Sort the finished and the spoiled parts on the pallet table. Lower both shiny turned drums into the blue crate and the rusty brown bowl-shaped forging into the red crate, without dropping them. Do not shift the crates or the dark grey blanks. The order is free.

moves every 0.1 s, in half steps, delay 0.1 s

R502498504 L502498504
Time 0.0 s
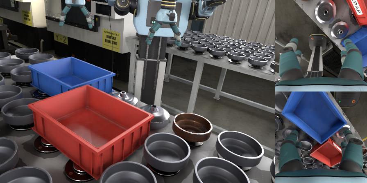C525 R432541509500600500599500513112t519434631i519566631m481566631r481434631e423483585 L532547485500600500401500487112t519566631i519434631m481434631r481566631e592497533

hold
hold
L503500502
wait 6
R502504501 L502502504
R502514501e500518497 L502514504e496518499
R503532502e500536497 L502532504e496536499
R503548502e500550497 L502550501e496552499
R503562502e497556498 L502562501e498558499
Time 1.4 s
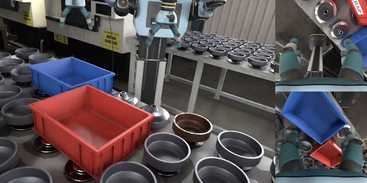C525 R432544509500600500599500513112t519434631i519566631m481566631r481434631e423488585 L532551485500600500401500487112t519566631i519434631m481434631r481566631e592501533

R500562503e497554498 L502562501e498558499
R502556504e498552499 L502556504e498554499
R502548504e500550497 L502548504e497552500
R502548504e500552497 L502548504e497552500
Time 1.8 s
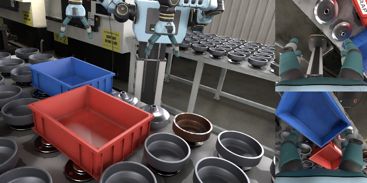C525 R432555509500600500599500513112t519434631i519566631m481566631r481434631e422496585 L532561485500600500401500487112t519566631i519434631m481434631r481566631e592511532

R502548504e500552497 L502550504e497554500
R502550501e500554497 L503550502e497554500
R502544501e500554497 L503546502e496552502
R502534501e501548498 L503534502e494544501
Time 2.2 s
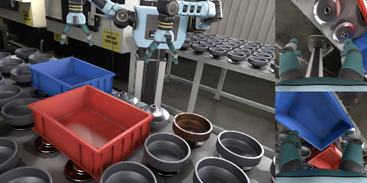C525 R432563509500600500599500513112t519434631i519566631m481566631r481434631e422505585 L532570485500600500401500487112t519566631i519434631m481434631r481566631e592519533

hold
hold
R502500504
hold
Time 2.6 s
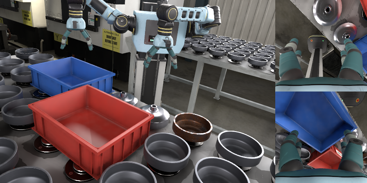C525 R432567509500600500599500513112t519434631i519566631m481566631r481434631e423509585 L532573485500600500401500487112t519566631i519434631m481434631r481566631e592523533

hold
Rt500502500i500498500m500498500r500502500 L520500507
Rt500512500i500488500m500488500r500512500 L542500517
L575498527
Rt500511500i500489500m500489500r500511500 L600498533
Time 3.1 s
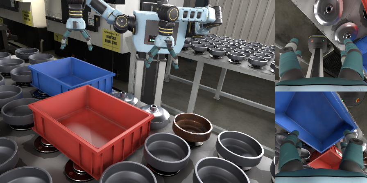C525 R432567509500600500599500513108t519438632i519563632m481563632r481437632e423509585 L534573486500600500401500487112t519566631i519434631m481434631r481566631e595522533

Rt500511499i500490499m500490499r500510499 L618498539
Rt500511497i500489499m500489499r500511499 L626498542
Rt500511491i500489494m500489494r500511494 L629500545
Rt500517483i500487487m500487487r500513487 L629500545
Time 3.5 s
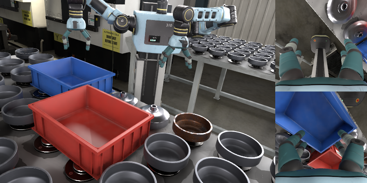C525 R433567509500600500599500513078t519454630i519548631m481548631r481452631e423509585 L552573491500600499401500487112t519566631i519434631m481434631r481566631e615520536

Rt500515484i500484483m500484483r500516483 L632500544e608504559
Rt500512488i500486485m500486485r500514485 L632498544e602504567
Rt500504495i500490489m500490489r500510489 L632498544
Rt500502497i500496495m500496495r500504495 L632498544
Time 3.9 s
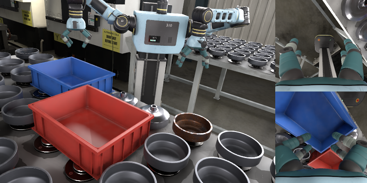C525 R432567509500600500599500513040t519473612i519529614m481529614r481471614e422509585 L577573499499600499401499487112t519566631i519434631m481434631r481566631e639521549

Ri500498497m500498497r500502497 L630500543
Rt500505498i500494498m500494498r500506498 L630500543
Rt500501500i500499500m500499500r500501500 L626500542
Rt500499501i500501500m500501500r500499500 L617500541
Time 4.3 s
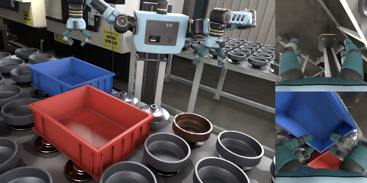C525 R433567509500600500599500513035t519475610i519526611m481526611r481474611e422509585 L596573505499600499401499487112t519566631i519434631m481434631r481566631e650525559

Rt500498501i500502500m500502500r500498500 L598500533
L574500525
L542498514
L520498507
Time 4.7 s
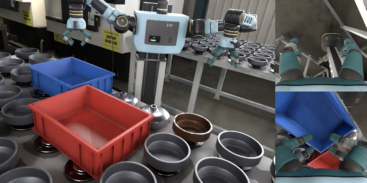C525 R433567509500600500599500513035t519474611i519526610m481526610r481474610e422509585 L613573510499600500401499487112t519566631i519434631m481434631r481566631e659530571

hold
hold
hold
hold
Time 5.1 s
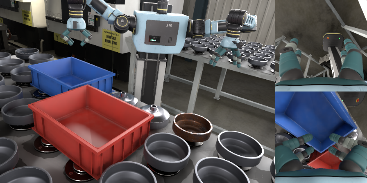C525 R433567509500600500599500513035t519474611i519526610m481526610r481474610e422509585 L616573511500600500401500487112t519566631i519434631m481434631r481566631e659531573

hold
R502498504 L502500504
R501498506
hold
L500498503
L500498503
hold
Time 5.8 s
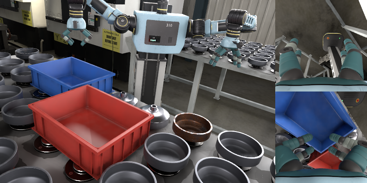C525 R433567510500600500599500513035t519474611i519526610m481526610r481474610e423509585 L616573511500600500401500487112t519566631i519434631m481434631r481566631e659531573

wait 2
R500506503500494497500
R499518502499484492500e480532497
R501534498499470484500e465560494
R510552493498456479500e455588484
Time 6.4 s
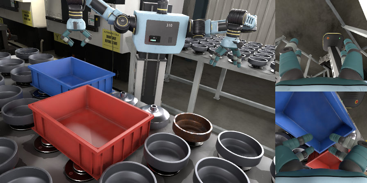C525 R433568509503600500598497518035t519474611i519526610m481526610r481474610e422510586 L616573511500600500401500487112t519566631i519434631m481434631r481566631e659531573

R526566485498440473500e453610469
R550576473494422471500e457628450
R581578459490404473500e469636424
R613572447487388478500e488628396
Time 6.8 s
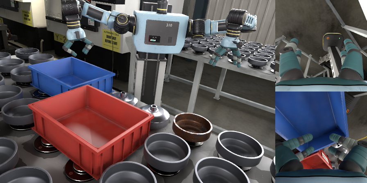C525 R440581505520598503579482559035t519474611i519526610m481526610r481474610e412533578 L616573511500600500401500487112t519566631i519434631m481434631r481566631e659531573

R640556438482376484500e510616370
R658534436479370492500e534594355
R666512440476368499500e554564353
R664492448473372510500e568526356
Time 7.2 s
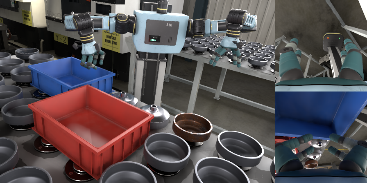C525 R461589496524597509526485595035t519474611i519526610m481526610r481474610e414548562 L616573511500600500401500487112t519566631i519434631m481434631r481566631e659530573

R651478456472380517500e577500368 Le499496502
R630468467473396522500e580486387
R602468477476414522500e569478415
R575472487481436518500e557472438
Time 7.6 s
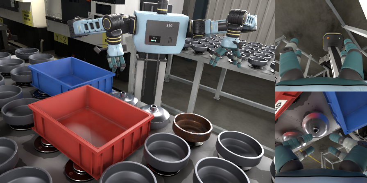C525 R487585487506600505454499589035t519474611i519526610m481526610r481474610e429550535 L616573511500600500401500487112t519566631i519434631m481434631r481566631e659530573

R546482492488460513500
R522490497
hold
R500498503
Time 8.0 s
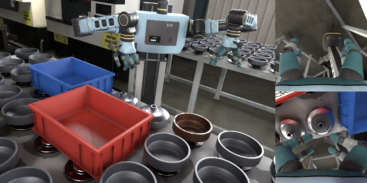C525 R493583486500600500439500580035t519474611i519526610m481526610r481474610e434547531 L616573511500600500401500487112t519566631i519434631m481434631r481566631e659530573

hold
hold
hold
R499518502
R499540502
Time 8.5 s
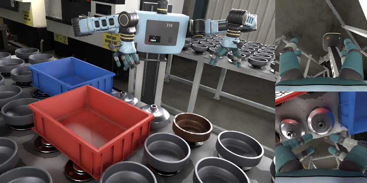C525 R493583486500600500440500580035t519474611i519526610m481526610r481474610e434547531 L616573511500600500401500487112t519566631i519434631m481434631r481566631e659530573

R499572502
R499594502
R499606502
R500606503
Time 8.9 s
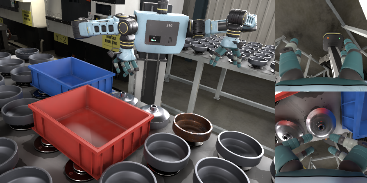C525 R493595486500600500440500580035t519474611i519526610m481526610r481474610e433552532 L616573511500600500401500487112t519566631i519434631m481434631r481566631e659530573

R499590504
R499568504
R499540502
hold
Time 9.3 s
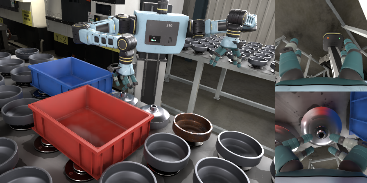C525 R493610486500600501440499580035t519474611i519526610m481526610r481474610e432557533 L616573511500600500401500487112t519566631i519434631m481434631r481566631e659530573

R499504502
hold
hold
hold
hold
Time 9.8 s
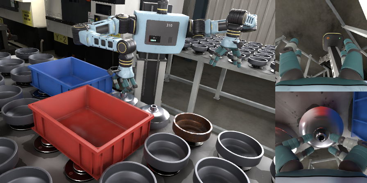C525 R493611486500600500440500580035t519474611i519526610m481526610r481474610e432557533 L616573511500600500401500487112t519566631i519434631m481434631r481566631e659530573

R499504502
R497508500
R496512499
R496512499
R497514500
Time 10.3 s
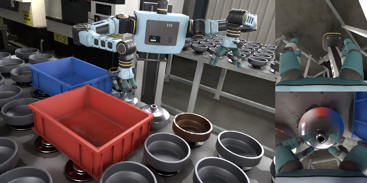C525 R492613486500600500440500580035t519474611i519526610m481526610r481474610e432557533 L616573511500600500401500487112t519566631i519434631m481434631r481566631e659530573

R499514502
R499514502
R499512502
R499512502
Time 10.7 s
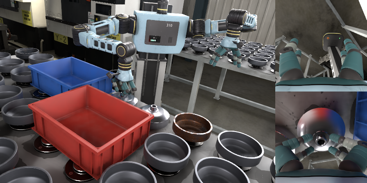C525 R492616486500600500440500580035t519474611i519526610m481526610r481474610e432558533 L616573511500600500401500487112t519566631i519434631m481434631r481566631e659530573

R499514502
R500514503
R500514503
R500514503
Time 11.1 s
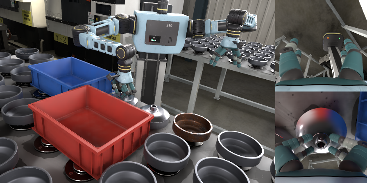C525 R492618486500600500440500580035t519474611i519526610m481526610r481474610e432559533 L616573511500600500401500487112t519566631i519434631m481434631r481566631e659530573

R499514502
R499510502
R499498502
hold
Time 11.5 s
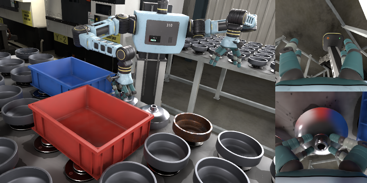C525 R492619486500600500440500580035t519474610i519526610m481526610r481474610e433559534 L616573512500600500401500487112t519566631i519434631m481434631r481566631e659530573

Rt500499500
hold
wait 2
R500500503500498500500t500504499i500496499m500496499r500504499
R500502503
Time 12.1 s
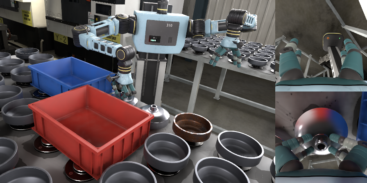C525 R492619486500600500440500580035t519474610i519526610m481526610r481474610e432559534 L616573511500600500401500487112t519566631i519434631m481434631r481566631e659530573

hold
Rt500506499i500494499m500494499r500506499
Rm500495500
Rt500505500i500495500m500495500r500505500
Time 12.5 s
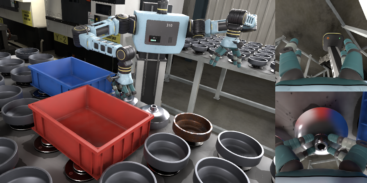C525 R492619486500600500439500579027t519478609i519522609m481522609r481478609e433559533 L616573511500600500401500487112t519566631i519434631m481434631r481566631e659530573

Rt500499500i500499500m500499500r500505500
Rt500507496i500490494m500490494r500510494
Rt500513490i500481485m500481485r500519485
Rt500517485i500475476m500475476r500524476
Rm500475477
hold
Rt500517486
hold
R499494502
R499482502
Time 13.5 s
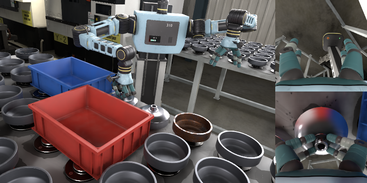C525 R492619486500600500439500579022t518481609i519519610m481520610r481481610e433559533 L616573511500600500401500487112t519566631i519434631m481434631r481566631e659530573

R499456502
R500424503
R502392504
R502362504
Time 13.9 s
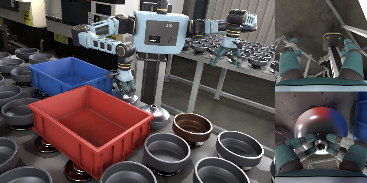C525 R492611486500600500439500579022t518481609i519519610m481520610r481481610e432557533 L616573511500600500401500487112t519566631i519434631m481434631r481566631e659530573

R499352504
R494350505
R472368511
R440392523
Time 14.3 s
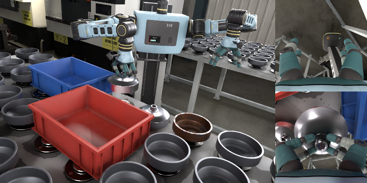C525 R491588486500600500439500579022t518481609i519519610m481520610r481481610e432550533 L616573511500600500401500487112t519566631i519434631m481434631r481566631e659530574

R409424534
R388454543
R377474547
R374486548
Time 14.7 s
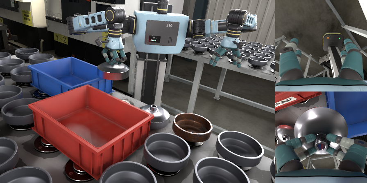C525 R474580492500600500439500579022t518481609i519519610m481520610r481481610e422547545 L616573511500600500401500487112t519566631i519434631m481434631r481566631e659530574

R374488548
R374488548
R375488549
R375488549
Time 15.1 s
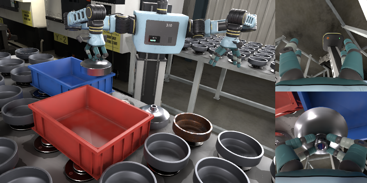C525 R452580499501600500439500579022t518481609i519519610m481520610r481481610e414545563 L615573511500600500401500487112t519566631i519434631m481434631r481566631e659530573

R375488549
R375486549e487494588
R377486547e494494581
R377486547e497498573
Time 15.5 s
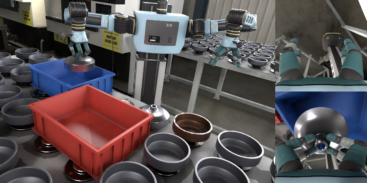C525 R431580507501600500439500579022t518481609i519519610m481520610r481481610e411543579 L615573511500600500401500487112t519566631i519434631m481434631r481566631e659530573

R377490547
R377492547
R389510544
R410540537t500517487m500475475
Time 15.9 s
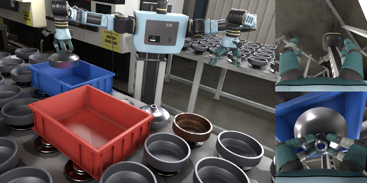C525 R410581514501600500439501579022t518481609i519519610m481520610r481481610e412542590 L615573511500600500401500487112t519566631i519434631m481434631r481566631e659530573

R441572525
R469594514t500517485m500475476e502502517
R490600507e501504508
R501598506e500504500
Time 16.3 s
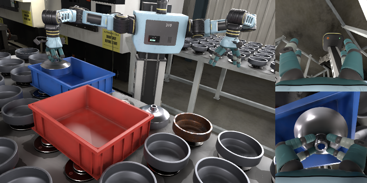C525 R402595517501600501439500579022t518481609i519519610m481520610r481481610e412542593 L615573511500600500401500487112t519566631i519434631m481434631r481566631e659530573

R504580505e499502494
R505558504e498506493
R505536504
R504522501
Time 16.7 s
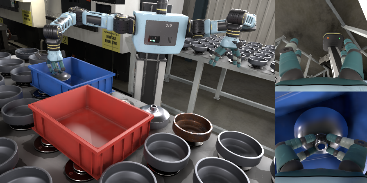C525 R401611518501600501439500579022t518481609i519519610m481520610r481481610e412543593 L615573511500600500401500487112t519566631i519434631m481434631r481566631e659530573

R505512504
hold
hold
hold
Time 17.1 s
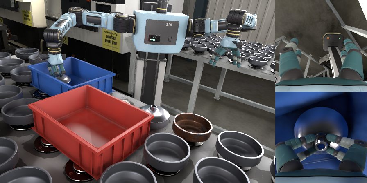C525 R402613518500600501439499579022t518481609i519519610m481520610r481481610e412543592 L616573511500600500401500487112t519566631i519434631m481434631r481566631e659529573

R502492504497500500500
hold
R502500504t500514490i500480484m500480484r500520484
Rt500505497i500492495m500492495r500508495
R503498502t500499500i500501500m500501500r500499500
Rt500497500i500504500m500504500r500496500
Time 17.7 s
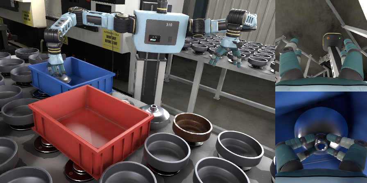C525 R402613518500600501439499579022t518481609i519519610m481520610r481481610e412543592 L616573511500600500401500487112t519566631i519434631m481434631r481566631e659529573

Rt500495500i500506500m500506500r500494500
R500496503t500494501i500507501m500507501r500493501
Rm500504500
Ri500502500
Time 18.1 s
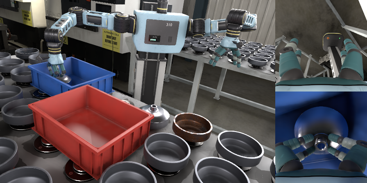C525 R402613518500600500439500579034t518475610i519525610m481525610r481475610e412543592 L616573511500600500401500487112t519566631i519434631m481434631r481566631e659529573

R502494501r500499500
R502476501
R503454502
R508422499
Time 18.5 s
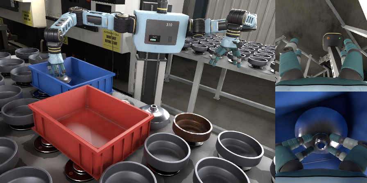C525 R402611518500600500439500579035t518474610i519526610m481526610r481474611e412543593 L616573511500600500401500487112t519566631i519434631m481434631r481566631e659529573

R519402494
R546400482
R574414468
R601444456e494508448
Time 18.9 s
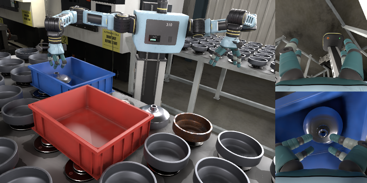C525 R406596516500600499439500579035t518474610i519526610m481526610r481474610e412542592 L616573511500600500401500487112t519566631i519434631m481434631r481566631e659529573

R614470448e494516435
R624488445e498512423
R625496444e499512414
R627498445
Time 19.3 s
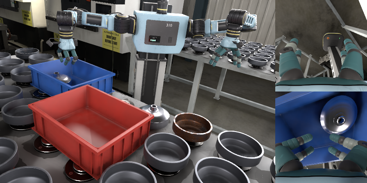C525 R425591507499600500439500579035t518474610i519526610m481526610r481474610e411544580 L616573511500600500401500487112t519566631i519434631m481434631r481566631e659530573

R627500445
R627498445
R625500447
R627498445
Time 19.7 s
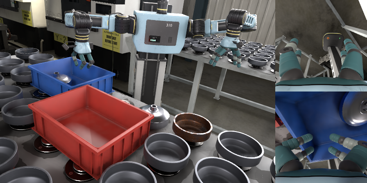C525 R446591497499600500439499579035t518474610i519526610m481526610r481474610e414546563 L616573511500600500401500487112t519566631i519434631m481434631r481566631e659530573

R625498444
R624498445
R624500445
R625500447e570504400
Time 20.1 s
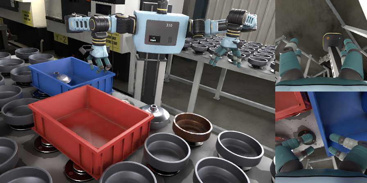C525 R467591487499600501439499579035t518474610i519526610m481526610r481474610e422549544 L616573511500600500401500487112t519566631i519434631m481434631r481566631e659530573

R625500447
R625498444
R625498444
R624498445
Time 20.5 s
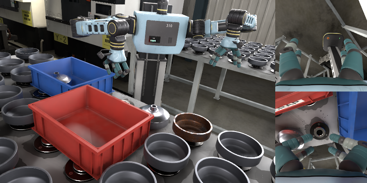C525 R488591477500600501439499579035t518474610i519526610m481526610r481474610e437549528 L616573511500600500401500487112t519566631i519434631m481434631r481566631e659530573

R624498445
R624500445
R622506444
R614526448
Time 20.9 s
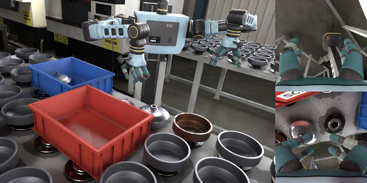C525 R509591467500600501439499579035t518474610i519526610m481526610r481474610e457548517 L616573511500600500401500487112t519566631i519434631m481434631r481566631e659530573

R603548453
R576574465
R551590476
R524586488
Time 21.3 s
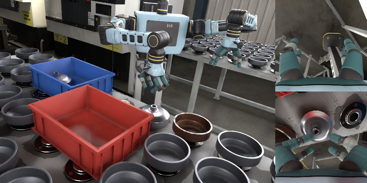C525 R526600460499600501439498579035t518474610i519526610m481526610r481474610e474552513 L616573511500600500401500487112t519566631i519434631m481434631r481566631e659530573

R506570495
R498544499
hold
hold
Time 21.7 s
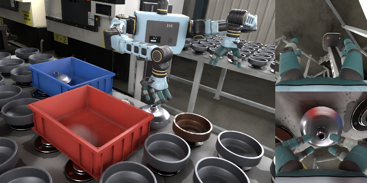C525 R529611458500600500439499579035t518474610i519526610m481526610r481474610e475556514 L616573511500600500401500487112t519566631i519434631m481434631r481566631e659530573

hold
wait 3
R494498501
hold
hold
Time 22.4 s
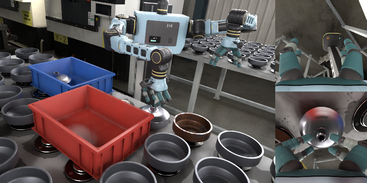C525 R528611458500600500439500579035t518474610i519526610m481526610r481474610e475556514 L616573511500600500401500487112t519566631i519434631m481434631r481566631e659530573

hold
hold
R496502502
R496506502
R494510501
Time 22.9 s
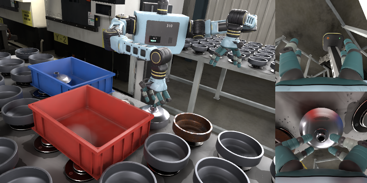C525 R528612458500600500439500579035t518474610i519526610m481526610r481474610e475556514 L616573511500600500401500487112t519566631i519434631m481434631r481566631e659530573

R494512501
R493512502
R495514504
R496514502
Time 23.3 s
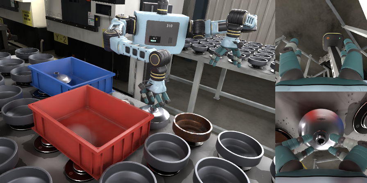C525 R527614458500600500439500579035t518474610i519526610m481526610r481474610e474557514 L616573511500600500401500487112t519566631i519434631m481434631r481566631e659530573

R498514503
R499514502
R499514502
R499514502
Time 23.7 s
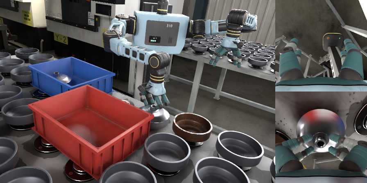C525 R527616458500600500439500579035t518474610i519526610m481526610r481474610e475558514 L616573511500600500401500487112t519566631i519434631m481434631r481566631e659530573

R498512503
R498512503
R498514503
R499514502
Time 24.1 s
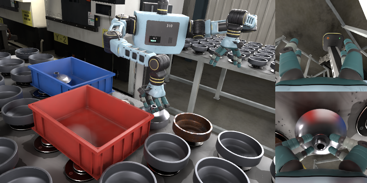C525 R527619458500600500439500579035t518474610i519526610m481526610r481474610e475559514 L616573511500600500401500487112t519566631i519434631m481434631r481566631e659530573

R499514502
R498498503
hold
Rm500501501
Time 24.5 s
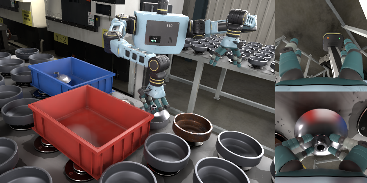C525 R527619458500600500439500579035t518474610i519526610m481525610r481475610e475559514 L616573512500600500401500487112t519566631i519434631m481434631r481566631e659530573

Rr500499501
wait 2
R500500503t500504499i500496499m500496498r500504499
R503502502m500496499
hold
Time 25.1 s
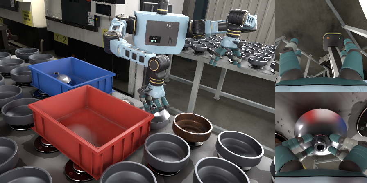C525 R527619458500600500439500579032t518476610i519524610m481525610r481475610e475559514 L616573511500600500401500487112t519566631i519434631m481434631r481566631e659530573

Rt500505500i500495500m500495500r500505500
Rt500505500i500495500m500495500r500505500
Rt500505500i500495500m500495500r500505500
Rt500500499i500495500m500499500r500505500
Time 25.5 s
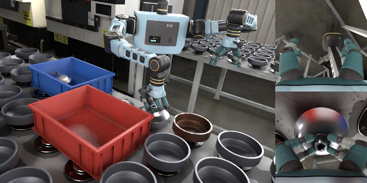C525 R528619458500600500439500579024t518480609i519520609m481521610r481480609e475559514 L616573511500600500401500487112t519566631i519434631m481434631r481566631e659530573

Rt500504497i500494496m500494496r500505496
Rt500511492i500485488m500484488r500515488
Rt500516487i500477479m500476479r500523479
Rt500518486i500475477m500474477r500525477
hold
R499502502500500500500
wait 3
R498486503
R499468502
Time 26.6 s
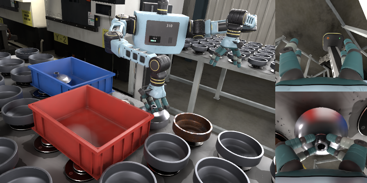C525 R528619458500600500439500579022t518480609i519519610m481521610r481481610e475559514 L616573511500600500401500487112t519566631i519434631m481434631r481566631e659530573

R499434502
R498398503i500475475r500525476
R498358506
R498346506
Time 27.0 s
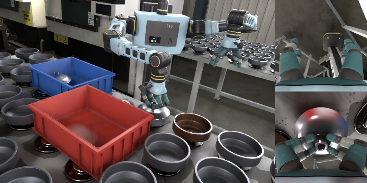C525 R528612457500600500439500579022t518481609i519519610m481521610r481481610e474556514 L616573511500600500401500487112t519566631i519434631m481434631r481566631e659530574

R498342506
R490350510
R461370526
R430394543e429454514
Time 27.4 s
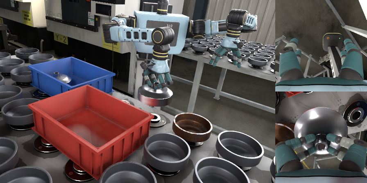C525 R527586458500600500439500579022t518481609i519519610m481521611r481481610e473543513 L616573511500600500401500487112t519566631i519434631m481434631r481566631e659530574

R400430560e395468523
R383458569
R376480575
R375488576
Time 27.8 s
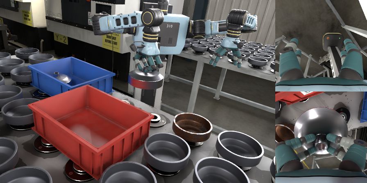C525 R511576468500600499439501579022t518481609i519519610m481521611r481481610e453540519 L616573511500600500401500487112t519566631i519434631m481434631r481566631e659531574

R378490576t500517488m500474475
R378488576
R378488576
R376486575
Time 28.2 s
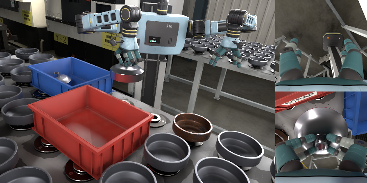C525 R490576480500600499439501579022t518481609i519519610m481521610r481481610e433543532 L616573511500600500401500487112t519566631i519434631m481434631r481566631e659531574

R376488575
R376488575
R378488576
R378488576
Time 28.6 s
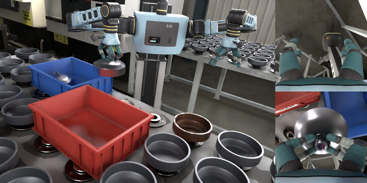C525 R469576492500600499439501579022t518481609i519519610m481521610r481481610e419545549 L615573511500600500401500487112t519566631i519434631m481434631r481566631e659531573

R381492575
R385502573
R407534560
R432566544
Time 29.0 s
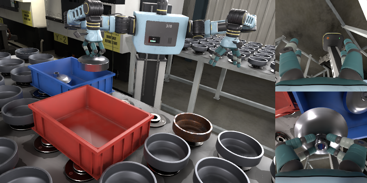C525 R451577502500600499439501579022t518481609i519519610m481521610r481481610e413545565 L615573511500600500401500487112t519566631i519434631m481434631r481566631e659531573

R464594525t500517485i500475476
R485608514
R497610508
R501602506
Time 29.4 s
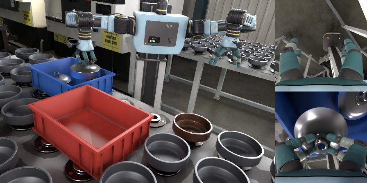C525 R442595507500600500439500579022t518481609i519519610m481521611r481481610e411546577 L615573511500600500401500487112t519566631i519434631m481434631r481566631e659531573

R501578506
R502554507
R504534505
R503520502
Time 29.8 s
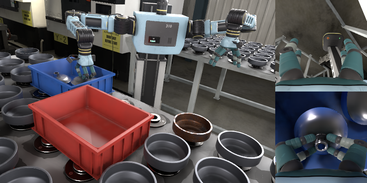C525 R442611508500600500439500579022t518481609i519519610m481521611r481481610e411546577 L615573511500600500401500487112t519566631i519434631m481434631r481566631e659531573

R503508502
hold
hold
hold
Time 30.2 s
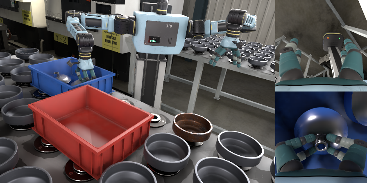C525 R442613508500600501439499579022t518481609i519519610m481521610r481481610e411546577 L616573511500600500401500487112t519566631i519434631m481434631r481566631e659531573

R502500504t500510494i500485490m500484490r500515490
R502498504t500501500i500501500m500500501r500501500
R502496504t500498500i500502500m500502500r500498500
Rt500495500i500505500m500505500r500495500
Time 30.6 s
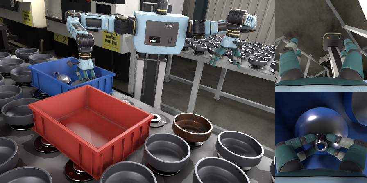C525 R442613508500600500439500579023t518480610i519520610m481521611r481481610e411546577 L616573511500600500401500487112t519566631i519434631m481434631r481566631e659531573

Rt500491502i500509502m500508502r500490502
Rt500481511i500518510m500517510r500481510
Rt500485511m500514510r500485510
R502494501t500491507
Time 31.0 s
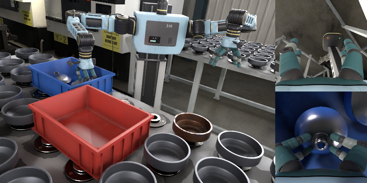C525 R442612508500600500439500579052t519464618i519532617m481534618r481467617e411546577 L616573512500600500401500487112t519566631i519434631m481434631r481566631e659531573

R499482502i500509505m500505504r500493504
R499460502i500507504m500503502r500494503
R500422500i500503501m500501500r500497501
R506392499i500499500m500499499r500501500
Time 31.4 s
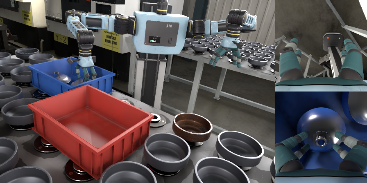C525 R442607508500600500439500579063t519462620i519541622m481540621r481460621e411546578 L616573511500600500401500487112t519566631i519434631m481434631r481566631e659531573

R526382489500496500500i500498499
R549388475497490500500i500498499
R576418455492480501500
R599452439488470503500
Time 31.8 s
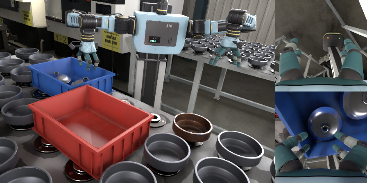C525 R449588504499600498435502576060t519462620i519539620m481538620r481462621e412546571 L616573511500600500401500487112t519566631i519434631m481434631r481566631e659531573

R613480433483464502500e529504394
R620494430482460504500e537500395 Le500496500
R622500431480460503500
R621502429480460503500
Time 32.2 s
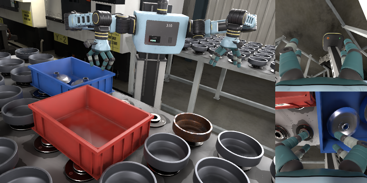C525 R468586491499599488420506560060t519462620i519538620m481538620r481462621e417546553 L616573511500600500401500487112t519566631i519434631m481434631r481566631e659530573

R621504429480460503500
R621506429479458502500
R621506429479458502500
R620504430479458502500
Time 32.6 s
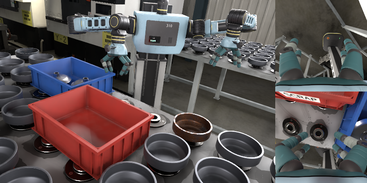C525 R486587480500598479410509542060t519462620i519538620m481538620r481462621e425547540 L616573511500600500401500487112t519566631i519434631m481434631r481566631e659530573

R620504430478460503500
R620504430478460503500
R620506427479460502500e584496438
R620504427479458502500e591496446
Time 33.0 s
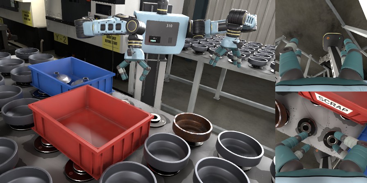C525 R506588468504595469402510518060t519462620i519538620m481538620r481462621e438548527 L616573511500600500401500487112t519566631i519434631m481434631r481566631e659530573

R620504427479458502500
R619504429478460503500
R619504429478460503500
R617504428478460503500
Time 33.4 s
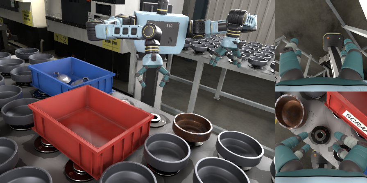C525 R529589453511591460401508491060t519462620i519538620m481538620r481462621e458548516 L616573511500600500401500487112t519566631i519434631m481434631r481566631e659530573

R617504428477458500500
R617506428477458500500
R617508428477458500500
R613514430479460502500
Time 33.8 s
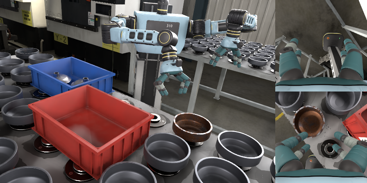C525 R546589442519587455405505469060t519462620i519538620m481538620r481462621e472548513 L616573511500600500401500487112t519566631i519434631m481434631r481566631e659530573

R599536439482468501500
R580558450484476501500
R551568469487486500500
R525562484
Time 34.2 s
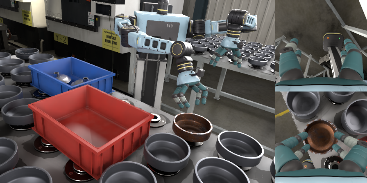C525 R564598431527584452412501452060t519462620i519538620m481538620r481462621e499551516 L616573511500600500401500487112t519566631i519434631m481434631r481566631e659530573

R506540495
R497520500
R496506502
hold
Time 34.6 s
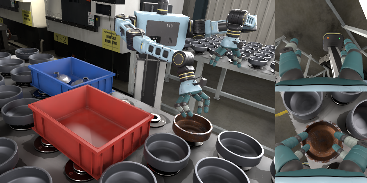C525 R565603430528583451413500451060t519462620i519538620m481538620r481462621e502554517 L616573511500600500401500487112t519566631i519434631m481434631r481566631e659530573

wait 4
R496498505
hold
hold
hold
Rt500503503i500499502m500499502r500501502
Rt500517509i500497509m500494509r500507509
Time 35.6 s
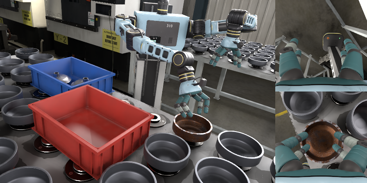C525 R565603430528582451413500451060t519462620i519538620m481538620r481462621e501554517 L616573511500600500401500487112t519566631i519434631m481434631r481566631e659530573

Rt500534511i500483517m500483517r500517517
R496498505t500549505i500476517m500477517r500523516
Rt500555491i500477511m500478511r500521511
Rt500543486
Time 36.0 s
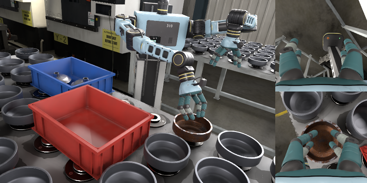C525 R565603430528582451413500451007t518501632i519524638m481524638r481477638e501554517 L616573511500600500401500487112t519566631i519434631m481434631r481566631e659530573

hold
Rt500521485i500488499m500496500r500506499
Rt500514489i500487500m500497500
Rt500508493i500489500m500501500r500499500
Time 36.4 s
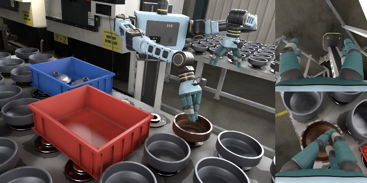C525 R565603430528582451413500451000t518521628i519531641m481513640r481487640e501554517 L616573511500600500401500487112t519566631i519434631m481434631r481566631e659530573

Rt500485505i500501500m500515501r500484501
Rt500458511i500519497m500536498r500463498
Rt500433507i500534492m500547493r500452493
Rt500429497i500534491m500541490r500458490
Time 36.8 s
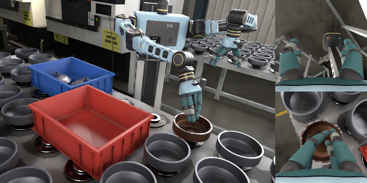C525 R565603430528582451413500451012t518506634i519534641m481525641r481476641e501554517 L616573511500600500401500487112t519566631i519434631m481434631r481566631e659530573

Rt500452492
Rt500475492i500510495
hold
Rt500497499
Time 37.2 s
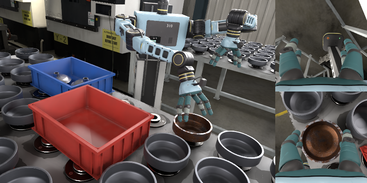C525 R565603430528582451413500451112t518435631i519566633m481564631r481435631e501554517 L616573511500600500401500487112t519566631i519434631m481434631r481566631e659530573

R495500504t500512500i500488499m500488500r500511500
R495504504t500514501r500512500
R495508504t500512500m500488500r500512500
R495510504t500511500i500491499m500489500r500510500
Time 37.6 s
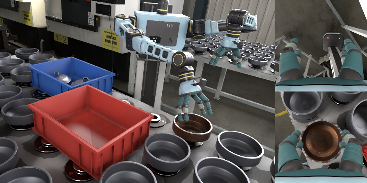C525 R565603430528582451413500451098t518443631i519558632m481557632r481442632e501554517 L616573511500600500401500487112t519566631i519434631m481434631r481566631e659530573

R496510505502500501500t500511500i500490499m500489500r500511500
R496510505t500512500i500490500m500489500r500511500
R496510505t500511500i500489500m500489500r500511500
R496510505500502500500t500512500i500489500m500489500r500511500
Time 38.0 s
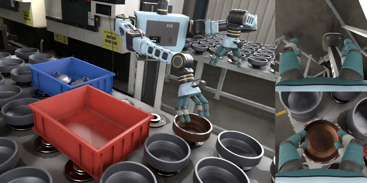C525 R565605430527583451413500451074t519457631i519547631m481545631r481454631e502555517 L616573511500600500401500487112t519566631i519434631m481434631r481566631e659530573

R495510504t500512500i500489500m500489500r500511500
R495510504t500512500i500489500m500488500r500511500
R496510505t500505500i500488500m500489500r500512500
R496510505t500505500i500489500m500494500r500505500
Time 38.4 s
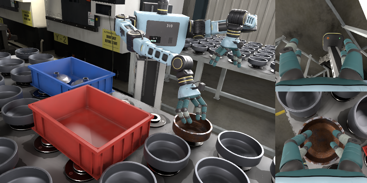C525 R565608430527583451412500452045t519473631i519534632m481531632r481468632e502556517 L616573511500600500401500487112t519566631i519434631m481434631r481566631e659530573

R496510505i500494500m500495500r500506500
R496512505t500503499i500497499m500496499r500505499
R496512505t500501500i500498500m500498500r500504500
R496512505
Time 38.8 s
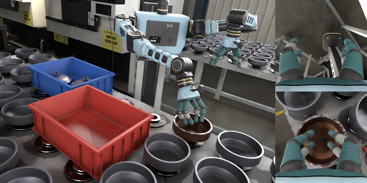C525 R565610430527583451412500452033t519476631i519526631m481525631r481475631e502557517 L616573511500600500401500487112t519566631i519434631m481434631r481566631e659530573

R498510503i500499500
R498510503
R496510505
R496510505
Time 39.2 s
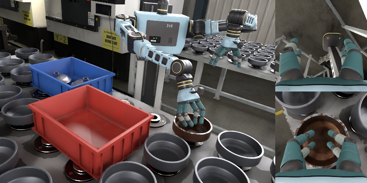C525 R565612430527583451412500452032t519476631i519525631m481524632r481476632e503558518 L616573511500600500401500487112t519566631i519434631m481434631r481566631e659530573

R495510504
R495510504
R496510505
R496510505
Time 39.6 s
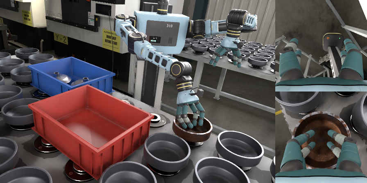C525 R565614430527583451412500452032t519476631i519524631m481524632r481476632e504559518 L616573511500600500401500487112t519566631i519434631m481434631r481566631e659530573

R498510503
R498510503
R496508505
hold
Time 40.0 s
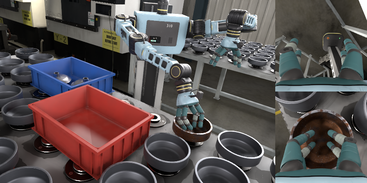C525 R565616430527583451412500452032t519476631i519524631m481524632r481476632e505559519 L616573511500600500401500487112t519566631i519434631m481434631r481566631e659530573

hold
R496500505
Rr500499500
Rr500499499
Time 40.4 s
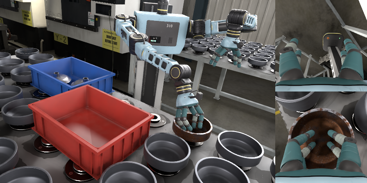C525 R564617430527583451412500452032t519476631i519524631m481524632r481476632e506560519 L616573511500600500401500487112t519566631i519434631m481434631r481566631e659530573

Rt500499500r500499500
Rt500489502i500511502m500511502r500488502
Rt500465500i500535500m500535500r500464500
Rt500447492i500556491m500553492r500444492
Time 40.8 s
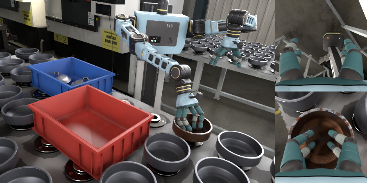C525 R565617430527583451412500452055t519463633i519535633m481532634r481469634e506560519 L616573511500600500401500487112t519566631i519434631m481434631r481566631e659530573

Rt500445482i500556483m500561480r500441483
Rt500464483i500542480m500549479r500451479
Rt501464481i500539479m500544478r500459478
Rt502457473i500547471m500547471r500457472
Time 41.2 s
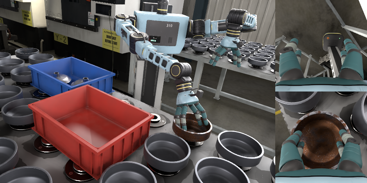C525 R564614430526583451412499452097t516442633i519554635m481554635r481441634e506559519 L616573512500600500401500487112t519566631i519434631m481434631r481566631e659530573

Rt503453466i500552463m500553462r500454465
Rt503449458i500557454m500557453r500451458
Rt504446450i500562445m500561445r500448451
R501520506502498497500i500564437m500564437r500445444
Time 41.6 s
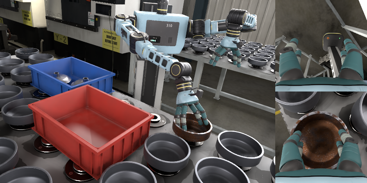C525 R564614430525583450412498453097t516441634i519553635m481555635r481438633e506559519 L616573512500600500401500487112t519566631i519434631m481434631r481566631e659530573

Ri500565436m500563436r500444439
R499520504t505445449r500443438
hold
Rt506445449
hold
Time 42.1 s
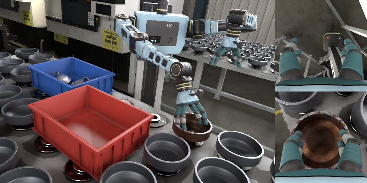C525 R564614430526583450412499452097t516441634i519555634m481557635r481439634e506559519 L616573512500600500401500487112t519566631i519434631m481434631r481566631e659530573

hold
Rt507445449
hold
Rt508445449
hold
hold
Rt509445449
hold
Rt510445449
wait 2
R499514504t511445449
R499508504
R499498504t512445449
R499490504
R499482504
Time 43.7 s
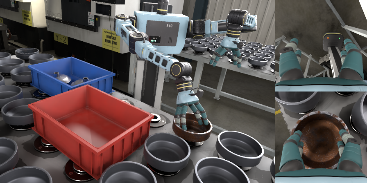C525 R564614430526583451412498452097t517441634i519555634m481557635r481439634e504559518 L616573511500600500401500487112t519566631i519434631m481434631r481566631e659530573

R499474504t513446449
R499468504
R498464506
R498466509
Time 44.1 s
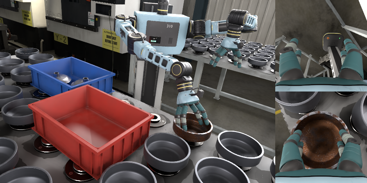C525 R564613429526584451412499452097t519442634i519555634m481557635r481439633e503558518 L616573511500600500401500487112t519566631i519434631m481434631r481566631e659530574

R498472509
R498480509
hold
hold
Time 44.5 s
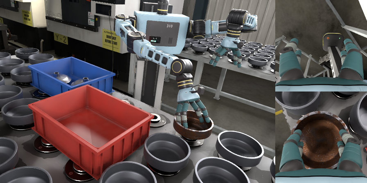C525 R564611430526583451412499452097t519442634i519555634m481557635r481439633e502557517 L616573511500600500401500487112t519566631i519434631m481434631r481566631e659530574

hold
hold
hold
hold
Rt510445449
hold
hold
hold
hold
hold
hold
hold
Rt509445449
hold
hold
hold
hold
hold
hold
hold
hold
hold
Rt508445449
hold
hold
hold
hold
hold
hold
hold
hold
hold
Rt507445449
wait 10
Rt506445449
hold
hold
hold
R498472509
R498456509
R498434509
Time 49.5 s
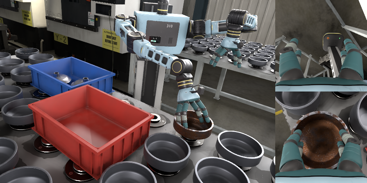C525 R564610430526583451412499452097t519442634i519555634m481557635r481439633e502556517 L616573511500600500401500487112t519566631i519434631m481434631r481566631e659530574

R497418508
R494400508
R491386506
R481376506
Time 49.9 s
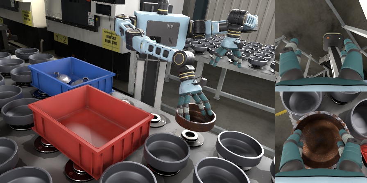C525 R565601430526583451412500452097t519441634i519555634m481557635r481439633e500552516 L616573511500600500401500487112t519566631i519434631m481434631r481566631e659530574

R465378504
R436394502t505445449
R408412499
R385440496
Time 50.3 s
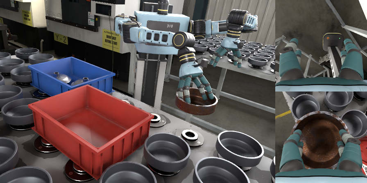C525 R559581429527583451413500452097t519441634i519554634m481557635r481439633e491543514 L616573511500600500401500487112t519566631i519434631m481434631r481566631e659530574

R374464495
R368478496
R368484496
R370486497
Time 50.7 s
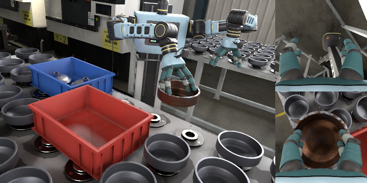C525 R541577428527583451413500451097t519441634i519555634m481557635r481439633e477543513 L616573511500600500401500487112t519566631i519434631m481434631r481566631e659530574

R370488497
R368488496
R368486496
R368486496
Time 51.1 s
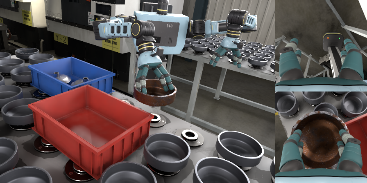C525 R517578426527583451413500451097t519441634i519555634m481557635r481439633e458545517 L616573511500600500401500487112t519566631i519434631m481434631r481566631e659530574

R368486496t504445449
R371486495
R371486495
R372488497
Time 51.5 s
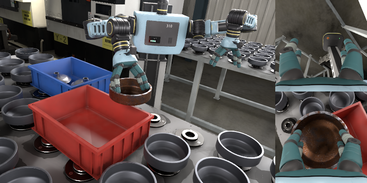C525 R495578424527583451413500451097t519441634i519554634m481557635r481439633e448546521 L616573511500600500401500487112t519566631i519434631m481434631r481566631e659530574

R374490498
R378504499
R388522499
R413544499
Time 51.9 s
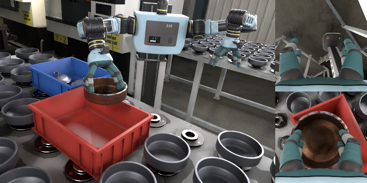C525 R476578422528583452413500451097t519441634i519555634m481557635r481439633e444547523 L616573511500600500401500487112t519566631i519434631m481434631r481566631e659530574

R440564503
R470578507
R488584509
R498578509
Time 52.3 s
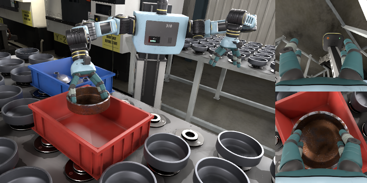C525 R464592421528583451413500451097t519441634i519555634m481557635r481439633e441553525 L615573511500600500401500487112t519566631i519434631m481434631r481566631e659530574

R501570508t503445449
R503550510
R503532510
R504516511
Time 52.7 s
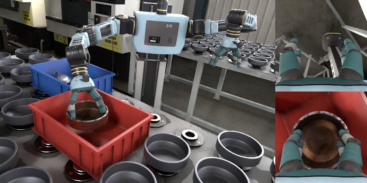C525 R463606421527583451413500451097t519441634i519555634m481557635r481439633e442558526 L615573511500600500401500487112t519566631i519434631m481434631r481566631e659530574

R504510511
R504500508
R502498507
hold
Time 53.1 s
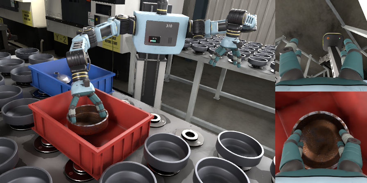C525 R463609421527583451412500452097t519441634i519555634m481557635r481439633e442559526 L616573511500600500401500487112t519566631i519434631m481434631r481566631e659530574

hold
hold
hold
hold
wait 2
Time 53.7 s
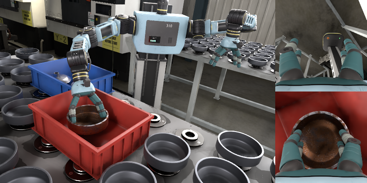C525 R463609421526583451412499452097t519442634i519555634m481557635r481439633e442559525 L616573511500600500401500487112t519566631i519434631m481434631r481566631e659530574

Rt502445449
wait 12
Rt501444449
Rt501457471i500549467m500546468r500458469
Rt500496495i500505495m500506494r500499495
Rt500503496i500499496m500500495r500505497
Rt500505497i500498496m500498496r500506497
Rt500511500i500491499m500495498r500507499
Rt500513500i500488500m500491499r500509499
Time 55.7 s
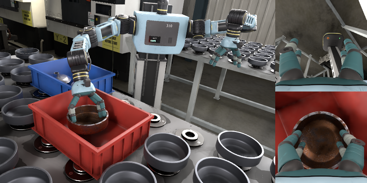C525 R464609422527583451413500452094t519444631i519554631m481553632r481447632e442559525 L616573511500600500401500487112t519566631i519434631m481434631r481566631e659530574

Rt500513500i500487500m500490499r500510499
Rt500512500i500488500m500489500r500511500
Rt500505500i500495500m500490500r500511500
Rt500505500i500495500m500495500r500505500
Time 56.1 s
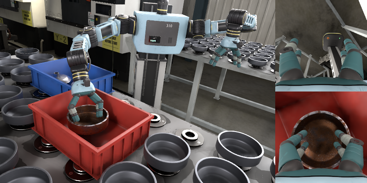C525 R463609422527583451412500452066t519459631i519541631m481543631r481457631e442559525 L616573511500600500401500487112t519566631i519434631m481434631r481566631e659530573

Rt500503500i500496500m500495500r500505500
Rt500512499i500482498m500484498r500516498
Rt500502500i500498500m500498500r500502500
hold
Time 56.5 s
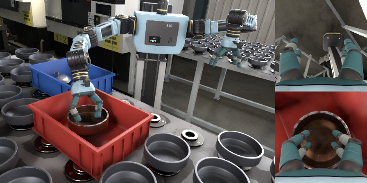C525 R463609422527583451412500452046t519468631i519530630m481531631r481469631e442559525 L616573511500600500401500487112t519566631i519434631m481434631r481566631e659530573

hold
hold
hold
hold
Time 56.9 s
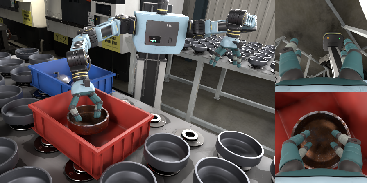C525 R463609422527583451412500452053t519465631i519535631m481535631r481465631e442559525 L616573511500600500401500487112t519566631i519434631m481434631r481566631e659530573

hold
hold
R503498502
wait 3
R502480504
R502458504
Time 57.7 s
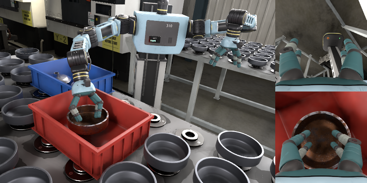C525 R464608422527583451412500452053t519465631i519535631m481535631r481465631e442559525 L616573511500600500401500487112t519566631i519434631m481434631r481566631e659530573

R500428503
R501406506
R502392514
R503388530502500501500
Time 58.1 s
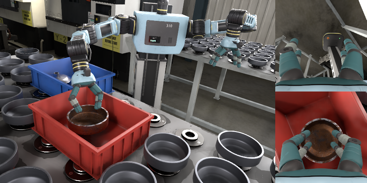C525 R464597422527583451412500452053t519465631i519535631m481535631r481465631e441555525 L616573511500600500401500487112t519566631i519434631m481434631r481566631e659530573

R504392551508500503500
R507400570514500508500
R511414586520500510500
R511430591522500511500
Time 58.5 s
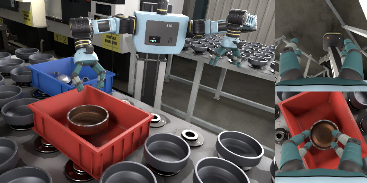C525 R465577432524586456412499452053t519465631i519535631m481535631r481465631e435547530 L616573511500600500401500487112t519566631i519434631m481434631r481566631e659530573

R510448580520498510500
R506464562515498506500
R504480538
R501492518506500502500
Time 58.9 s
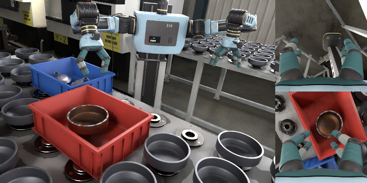C525 R466570444520591463413500452053t519465631i519535631m481535631r481465631e432544533 L616573511500600500401500487112t519566631i519434631m481434631r481566631e659530573

hold
hold
hold
hold
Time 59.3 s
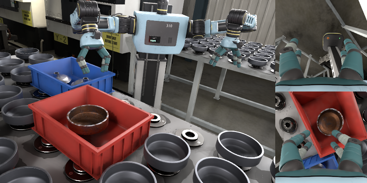C525 R466570444519591464412500452053t519465631i519535631m481535631r481465631e432544533 L616573511500600500401500487112t519566631i519434631m481434631r481566631e659530573

hold
R500498503
hold
hold
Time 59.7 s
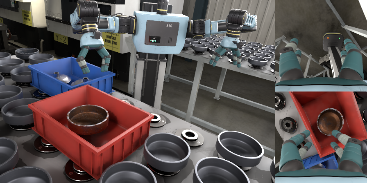C525 R466570444519591465412500452053t519465631i519535631m481535631r481465631e432544533 L616573511500600500401500487112t519566631i519434631m481434631r481566631e659530573

hold
hold
hold
hold
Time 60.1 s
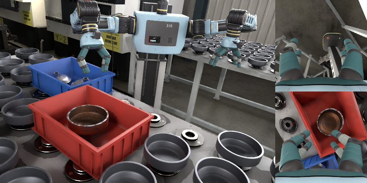C525 R466570444519591465412500452053t519465631i519535631m481535631r481465631e432544533 L616573511500600500401500487112t519566631i519434631m481434631r481566631e659530573

done
